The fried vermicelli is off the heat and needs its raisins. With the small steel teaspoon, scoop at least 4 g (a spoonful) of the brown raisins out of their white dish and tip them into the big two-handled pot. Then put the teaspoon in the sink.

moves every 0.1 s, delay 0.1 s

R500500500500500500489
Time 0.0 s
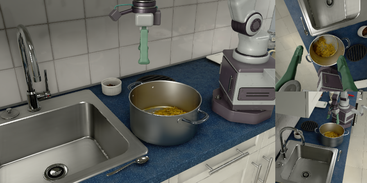C528 R502574440500600501501499600100

R499502498
R499506496500499500479
R497513491500497500500
R495521486500495500488
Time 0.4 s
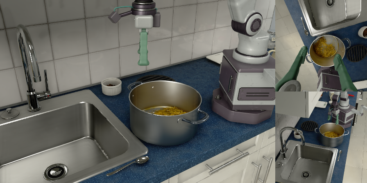C528 R502575439500600501500499600078

R492530480500493500500
R491537475500491500488
R491540473500490500500
R490541472499491500487
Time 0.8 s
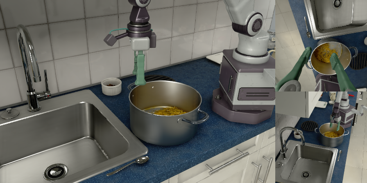C528 R498589430500600501488499599056

R490541471499491501500
R490542471499490501487
R490542471500490500500
R490542471500491500488
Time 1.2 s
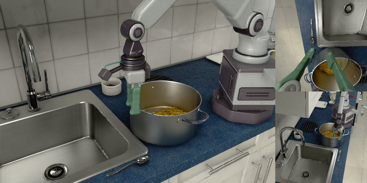C528 R494608417500600501474499597033

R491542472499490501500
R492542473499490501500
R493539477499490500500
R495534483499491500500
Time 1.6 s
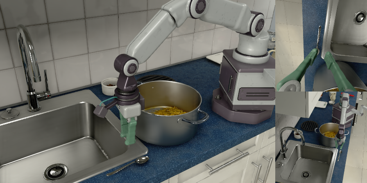C528 R490626406500600501460499592022

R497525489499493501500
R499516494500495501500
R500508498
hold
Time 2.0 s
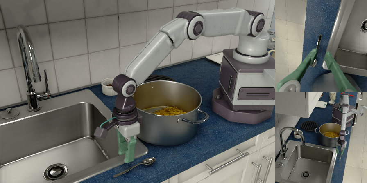C528 R489636402500600501452499587022

hold
hold
R503500499
R507500499
R509500499500501500500
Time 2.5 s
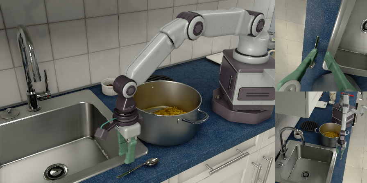C528 R490636402500600500452500587022

R509500499
R505500500500501500500
hold
R500500500
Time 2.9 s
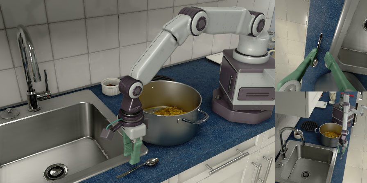C528 R493636401500600500453499588022

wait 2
R503500499
R506500498
R508500498
R508500498
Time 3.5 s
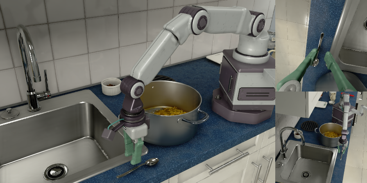C528 R494636401500600500453500588022

hold
hold
R500500500
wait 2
R500503500500500500494
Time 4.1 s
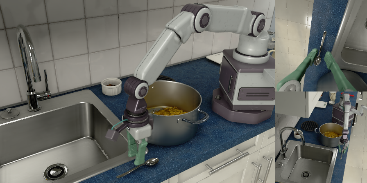C528 R496636400500600500453500588022

R500506500
R500512500
R499516501
R499517501
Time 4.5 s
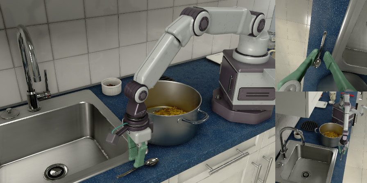C528 R496640400500600501453499588016

R499515500
R500511500
R501508500
hold
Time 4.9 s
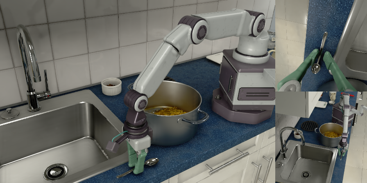C528 R496646400500600500453500588016

hold
R500501499
R500501499500499500492
R500501499500499500492
R500501499500500500484
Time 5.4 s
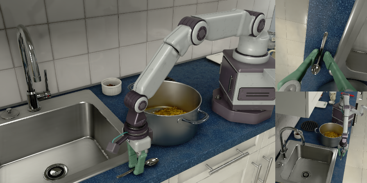C528 R496646400500600500452499588013

hold
hold
hold
hold
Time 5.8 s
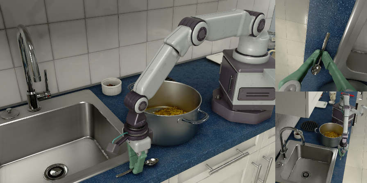C528 R496646400500600500452499588005

hold
R500496500499499500500
R498490502499498501500
R491482507498498503500
R484477513498497504500
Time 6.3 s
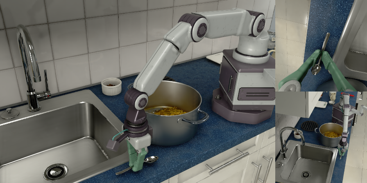C528 R495643401498600499451500587005

R476476522497496504500
R470478531496495504500
R468482538495496505500
R470486542496496505500
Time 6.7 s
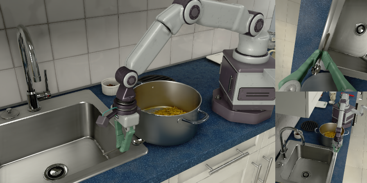C528 R485634412492599493445502584005

R473489544496496505500
R475491545496497504500
R477493547496497504500
R480494549496497504500
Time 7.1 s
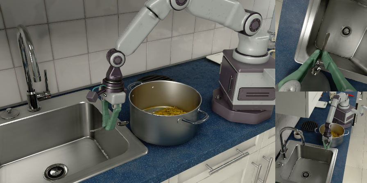C528 R473629431486598486441503581005

R483494550496497505500
R486495550496497505500
R489495551496497505500
R491495552496497505500
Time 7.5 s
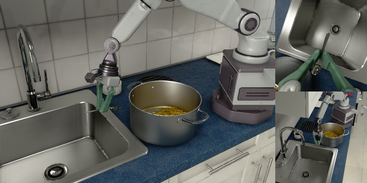C528 R466627453480596478437505578005

R493497552496497505500
R495497552496497505500
R498496553496498506500
R499496553496498506500
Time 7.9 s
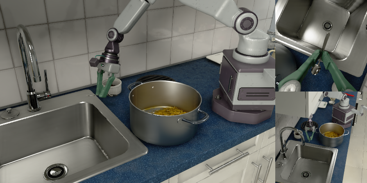C528 R464625475474592471434505575005

R501497552496498506500
R502497552496498507500
R503497552495498508500
R503497550495498508500
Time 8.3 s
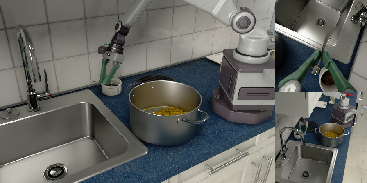C528 R465623498466587464432504573005

R502498544495498509500
R502499535495499509500
R500499523496500507500
R499500514497500505500
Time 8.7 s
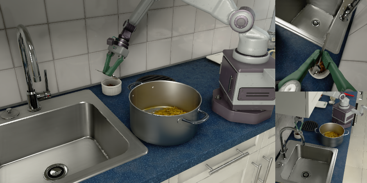C528 R466623516456579457430500572005

hold
hold
R500500500500500500500
R500500500
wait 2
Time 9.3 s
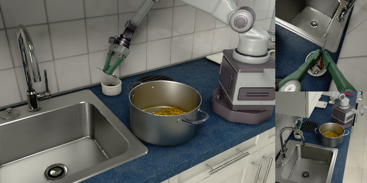C528 R465623518454576455430500571005

hold
R497499498496501501500
R493498497492502503500
R490498496488504505500
R488498495485505507500
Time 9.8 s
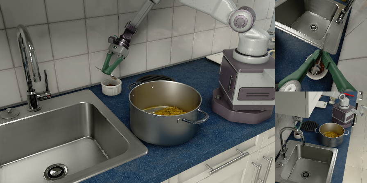C528 R463622517450571450431503573005

R487499494484505509500
R488500493485505510500
R491503495486505511500
R495506498489504511500
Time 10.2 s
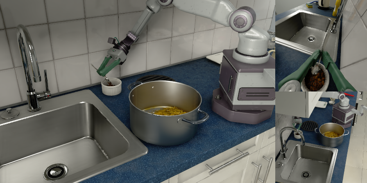C528 R458622514438551440436512576005

R500511500494502508500
R504514501499499504500
R507512503504498501500
R508509505508498499500
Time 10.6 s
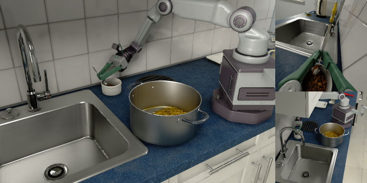C528 R459627514433540438436511576005

R509508506511498496500
R509507505513497493500
R507508502515497490500
R504509500515498489500
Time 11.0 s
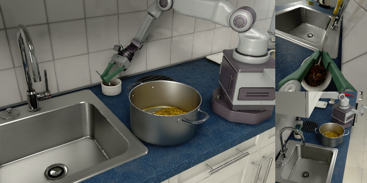C528 R462630517438555443434502575005

R502509499514499488500
R502509501513499487500
R503509504512499488500
R504507505511498491500
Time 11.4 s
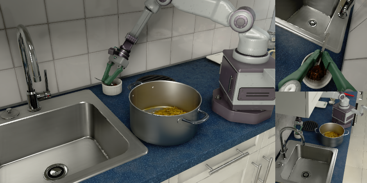C528 R464634517452576456432500573005

R503504503511496494500
R501501500511494494500
R499499497512495491500
R497498496512498487500
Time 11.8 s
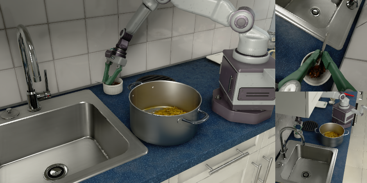C528 R464635518463587467427495568005

R497497497512500486500
R498498498512501486500
R499498499513502486500
R498497500512502486500
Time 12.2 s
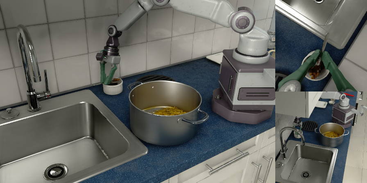C528 R463634517482597483426498568005

R497498499510502489500
R497498498507501492500
R499499498504500496500
hold
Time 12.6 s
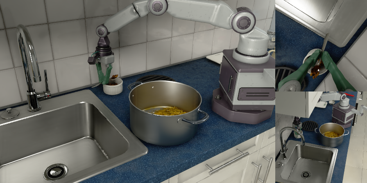C528 R462633516496600497427500569005

R500500500500500500500
hold
hold
hold
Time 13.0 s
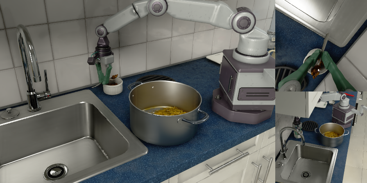C528 R462633516497600497428500569005

R501499497501497499500
R502497492501493498500
R503493481501489498500
R504490471502486497500
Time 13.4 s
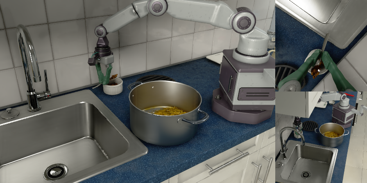C528 R463632514499600498423500564005

R506487461502485497500
R507484454502485497500
R509482451502485497500
R511481451501485497500
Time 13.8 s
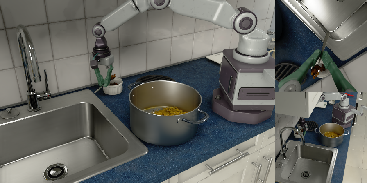C528 R465626496503600502411502545005

R514480452500485498500
R517479452500484499500
R521480455500483499500
R525481459499482499500
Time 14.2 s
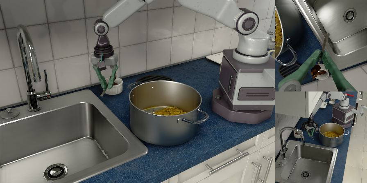C528 R471617475504600504403503522005

R530483465498482499500
R534487472498482500500
R536492481497481500500
R538495488497481500500
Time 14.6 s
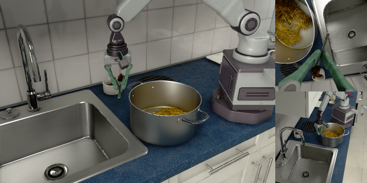C528 R485611461503600503400503495005

R540500494497482499500
R540504499496482499500
R539507502496481499500
R538508504497481500500
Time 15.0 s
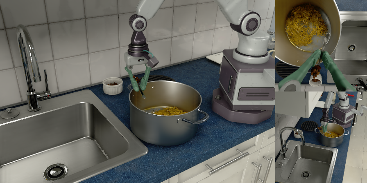C528 R502611459503600498406502467005

R535508502498482500500
R530507499498483499500
R521504498498487499500
R513502497499492500500
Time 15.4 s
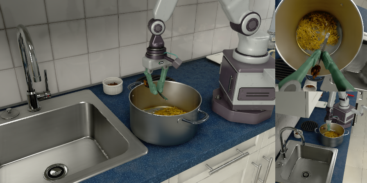C528 R516614459504600495418501443005

R506501498500496500500
R502500499
hold
hold
R504499495498500496500
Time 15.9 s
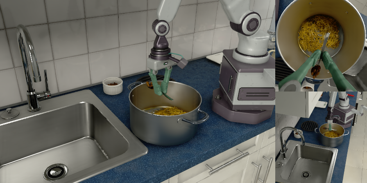C528 R518614458504600495421500439005

R509497488496500492500
R513494483493500488500
R515493481491500485500
R515493481491500483500
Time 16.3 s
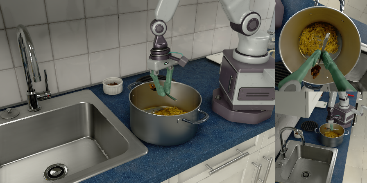C528 R521613454515598490421505439005

R513492483491500483500
R512492485491500484500
R510493486491500484500
R508493488491500483500
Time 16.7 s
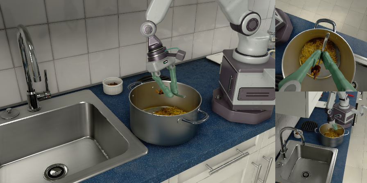C528 R527610446538590477424516437005

R507493490491500483500
R506493491490500483500
R504493492491500483500
R502493494491500484500
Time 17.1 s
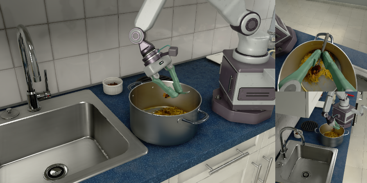C528 R531607442559573466429526434005

R501494496491501484500
R500494497491501483500
R499495498491500483500
R498495499491500483500
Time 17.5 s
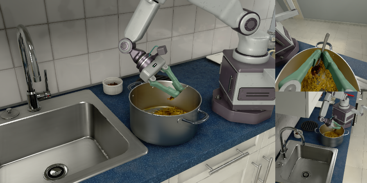C528 R531604439574551457436534431005

R497495501491500483500
R496495502491500484500
R496496502491500484500
R496497502492500485500
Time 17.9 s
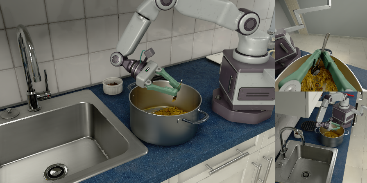C528 R530602440584525452446539426005

R496498502494500487500
R497498501496500493500
hold
R500500500
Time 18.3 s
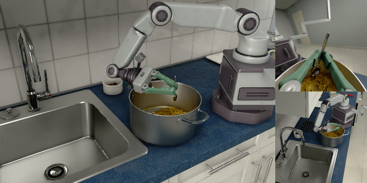C528 R528601440587505450453541422005

hold
R500500500501501500500
R499499499503503501500
R498496500505506502500
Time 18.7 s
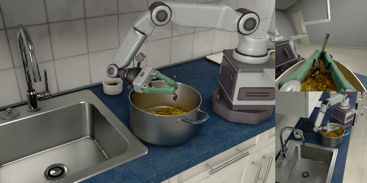C528 R528601440586505449452541423005

R496491503508510502500
R492487508510513503500
R487485515510515505500
R482485521508515505500
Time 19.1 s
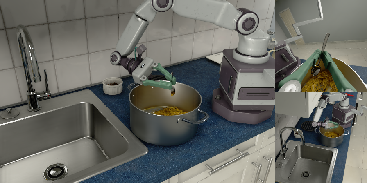C528 R525596443576516438439548437005

R478488527507515505500
R475493532507516505500
R473498536507516505500
R471502537506516505500
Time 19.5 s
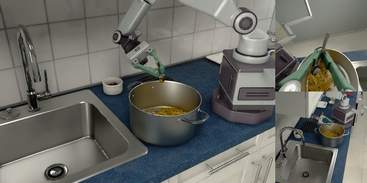C528 R516592455558529424422548459005

R470506537505517505500
R470509537505517506500
R471512537506517506500
R472513537506517506500
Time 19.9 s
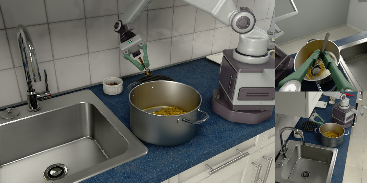C528 R503595472535539415411544484005

R473515535506516505500
R473516534506516505500
R474517533507517506500
R475517533507517506500
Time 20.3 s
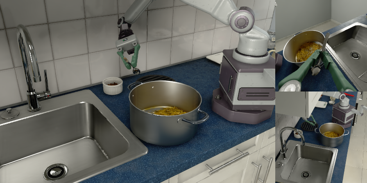C528 R491602487510549413408537510005

R477517531507517505500
R478517530507517505500
R479517529508516505500
R479517528508516504500
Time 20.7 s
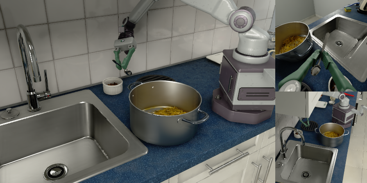C528 R481609501484557419411527536005

R480517526508516504500
R482516524509516504500
R484515523509516504500
R485514522509516504500
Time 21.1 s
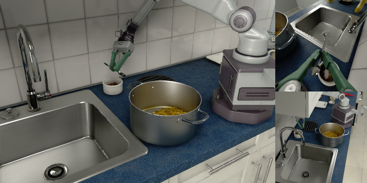C528 R473616512463565433421516559005

R486512519510516503500
R488510517510515502500
R491508512508512502500
R495505508506508501500
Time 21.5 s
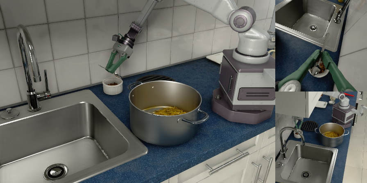C528 R467622520447571453436504577005

R498502504
R499500501501501500500
hold
hold
hold
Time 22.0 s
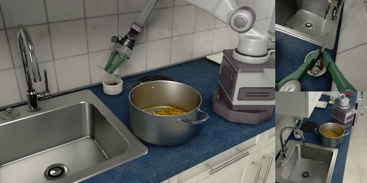C528 R466622521445573459440500580005

R497499498498500503500
R493498496495501507500
R488498494492502511500
R485498492490502514500
R484498492489502515500
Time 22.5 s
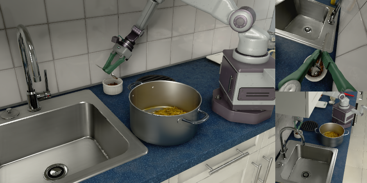C528 R463622520438564455441500581005

R486501492490501515500
R492506495493501513500
R499512500496501510500
R501513504501501507500
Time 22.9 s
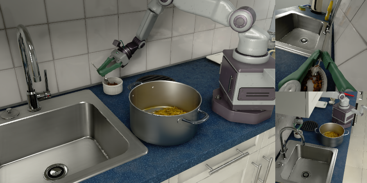C528 R458623516425543449443499582005

R500512507506501505500
R500509511509502502500
R502508513510502498500
R503508510511501492500
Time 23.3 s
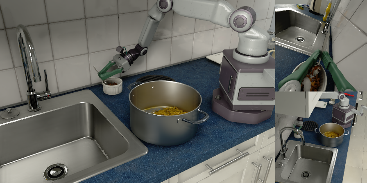C528 R458628519421540453445489583005

R504508506510499488500
R507507503506498487500
R510505503502497488500
R508505499503497488500
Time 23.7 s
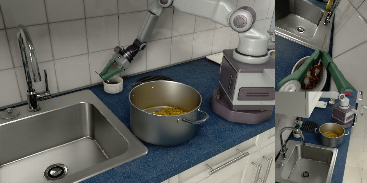C528 R460631523429557459442487581005

R505507496506498487500
R504509495508499486500
R505509497509499485500
R504505497508500485500
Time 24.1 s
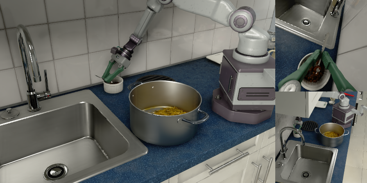C528 R463634522443572462438492578005

R502501497507500486500
R500499497508500486500
R498498497510500485500
R497498497511500485500
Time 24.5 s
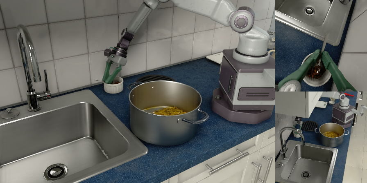C528 R464635521460587471436496577005

R497498498511501485500
R498499500511502484500
R499499501511502484500
R498498500509501487500
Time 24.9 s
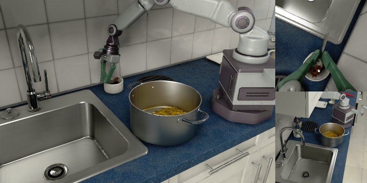C528 R462634520481597486436498577005

R497498498506501491500
R498499498503501495500
hold
hold
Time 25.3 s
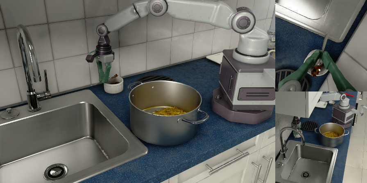C528 R461633520495600496437500578005

hold
hold
hold
R501499498501497500500
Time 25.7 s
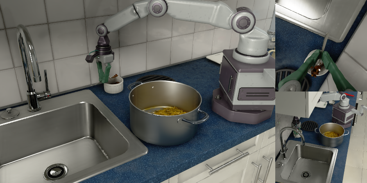C528 R461633519495600496437500578005

R502498493501493499500
R503495484501489498500
R504492475501487497500
R504489464502486497500
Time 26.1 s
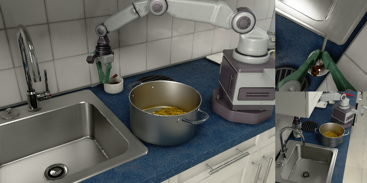C528 R462632516497600497430500572005

R506487457502485497500
R507485453501485497500
R508484453501486497500
R511483453501486498500
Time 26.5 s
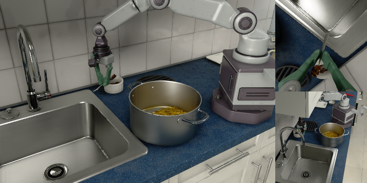C528 R464626499502600499416502555005

R513482454501486498500
R515482455500486498500
R518482456500485499500
R522482459499483500500
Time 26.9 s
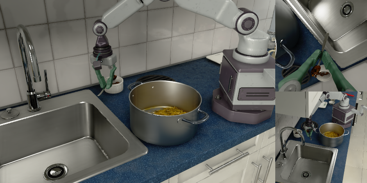C528 R470619478504600502407503536005

R526483463499482499500
R530486471498483499500
R532490478497483500500
R534494485497482500500
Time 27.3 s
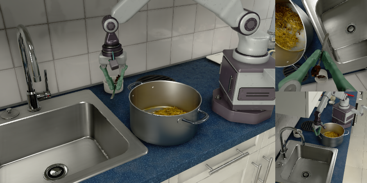C528 R480612462504600502401504511005

R535498491497482500500
R536501497497483500500
R537504500496483500500
R536507503496482500500
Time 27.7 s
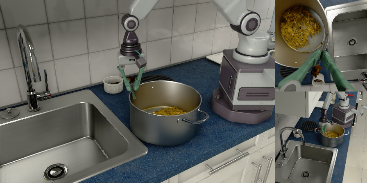C528 R496610458503600498401502484005

R535509504497482500500
R531508502498483500500
R526507499498485500500
R519505497499488499500
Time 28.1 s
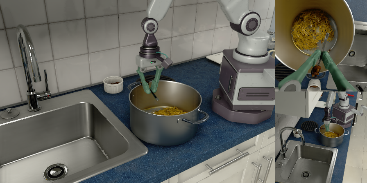C528 R510614459503600494409500458005

R511502497500492499500
R505500498500496500500
hold
hold
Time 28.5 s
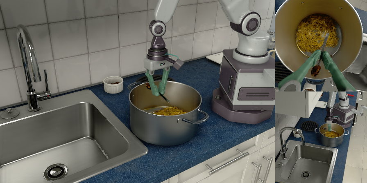C528 R516615458504600493415500447005

hold
R504498494498500496500
R509497488495500492500
R513495483493500488500
R515493480491500485500
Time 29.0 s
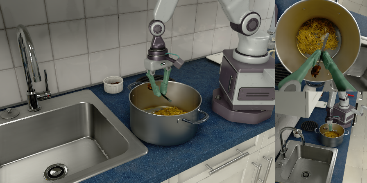C528 R518614455510599490415503447005

R515492480490500484500
R513493481490500484500
R511493483490500484500
R510493486490500483500
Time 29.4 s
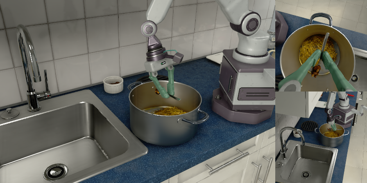C528 R524611447532592477418515446005

R509493488491500483500
R507493489491500484500
R506493491490500484500
R504493492490500484500
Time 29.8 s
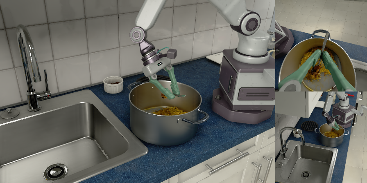C528 R528608441553577465423527442005

R502493494491501484500
R502493495491500483500
R501494497490500483500
R499494498490500484500
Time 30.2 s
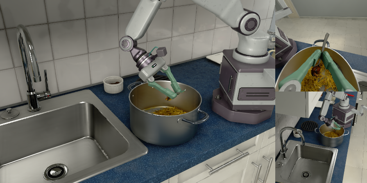C528 R529605438570556456431537438005

R498494499491500484500
R497494500491500483500
R496495501490500483500
R496496502490500484500
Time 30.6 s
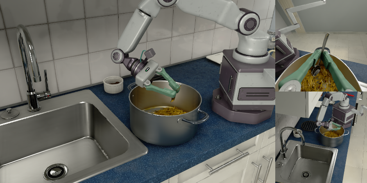C528 R529602438581531449441544432005

R496496502492500486500
R496497502493500488500
R498498502496500493500
hold
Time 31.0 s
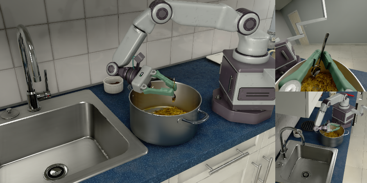C528 R527601439585506447451546426005

hold
R500500500500500500500
R500500499501500500500
R499499498504501501500
R496498496508502502500
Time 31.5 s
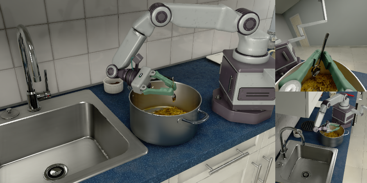C528 R527601439585504447452547426005

R492497495513503504500
R489496495516503506500
R485496496517502508500
R482497497516501510500
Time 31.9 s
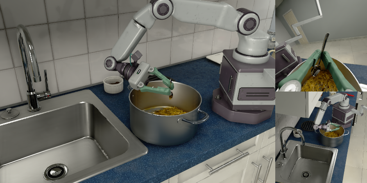C528 R524599437582518446446556437005

R480498498515500511500
R478500499515499511500
R476502500514498512500
R475504500513498514500
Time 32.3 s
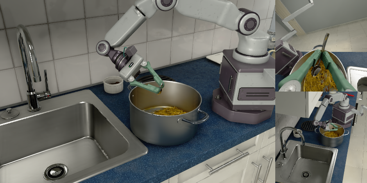C528 R515599436577543453437560451005

R474507500512497514500
R473509501511496514500
R473512501510495515500
R474514501509494516500
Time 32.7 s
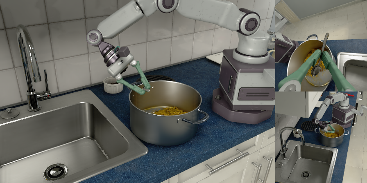C528 R503601436568565467427554458005

R474517501509493516500
R474520500508492515500
R475522500507492515500
R476525500506491516500
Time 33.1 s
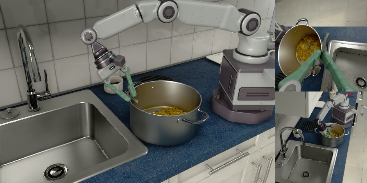C528 R492608437553583483420542457005

R477527498505490516500
R478530497505490515500
R479533496504489515500
R480535496503488515500
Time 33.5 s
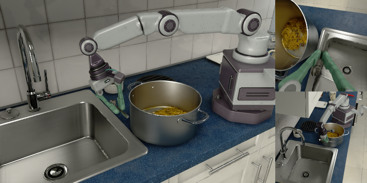C528 R482620436535594497419528448005

R482537495503488515500
R483539494502488514500
R486541492502487514500
R488543492501486513500
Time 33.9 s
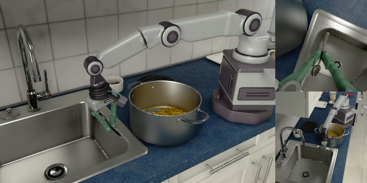C528 R474636434514599506426514435005

R490544491501485512500
R492544492500485512500
R494544493500484511500
R496543494500484510500
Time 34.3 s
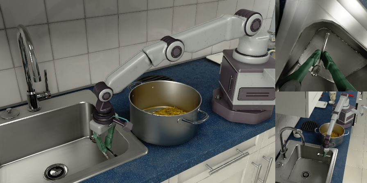C528 R470655431494599508440503420005

R498537496499486509500
R499530498499488507500
R499521500499491504500
R499512501499494503500
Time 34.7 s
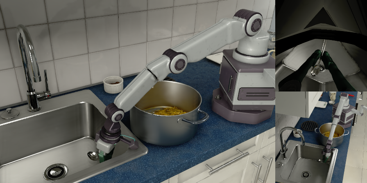C528 R469671429480598505459496409005

R499505501
R499502501500499500500
R500500500
hold
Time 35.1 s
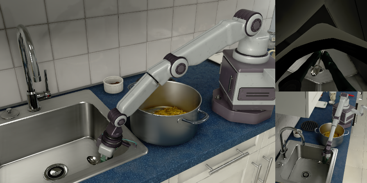C528 R469675430478597503465495407005

hold
R500500500500500500519
hold
hold
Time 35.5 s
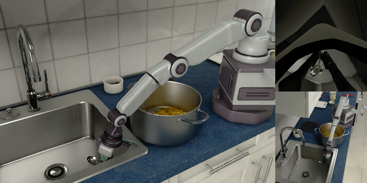C528 R469675430478597503465495407005

hold
hold
hold
hold
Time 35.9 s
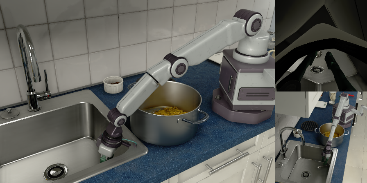C528 R469675430478597503465495407025

R500496500
R501491500501501498507
R501484499501502496500
R501476499501502495513
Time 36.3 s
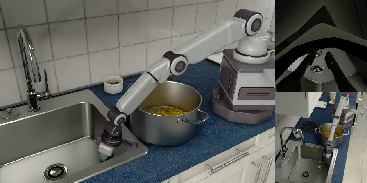C528 R469673430479598503464496407026

R501467499501501495500
R500460499500501494507
R500457499498500495500
R500458501497499496506
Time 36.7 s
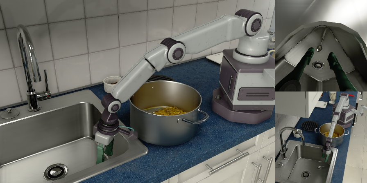C528 R469660429486599505462499408047

R501463502498498496500
R502471501498499497507
R501481500499500498500
R500489500
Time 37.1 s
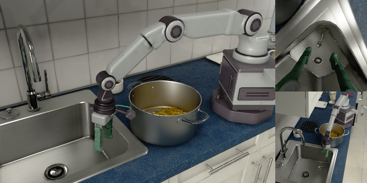C528 R470644429491600501463497407060

R500495500500499499500
hold
R500500501
hold
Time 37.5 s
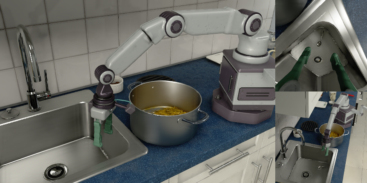C528 R470640429493600500464498407060

hold
hold
hold
hold
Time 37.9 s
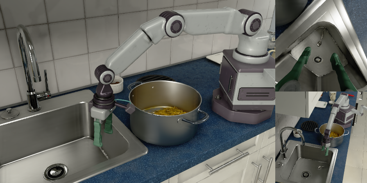C528 R470640430493600500464498407060

hold
hold
hold
hold
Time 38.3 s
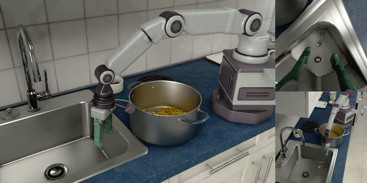C528 R470640429493600500464498407060

done
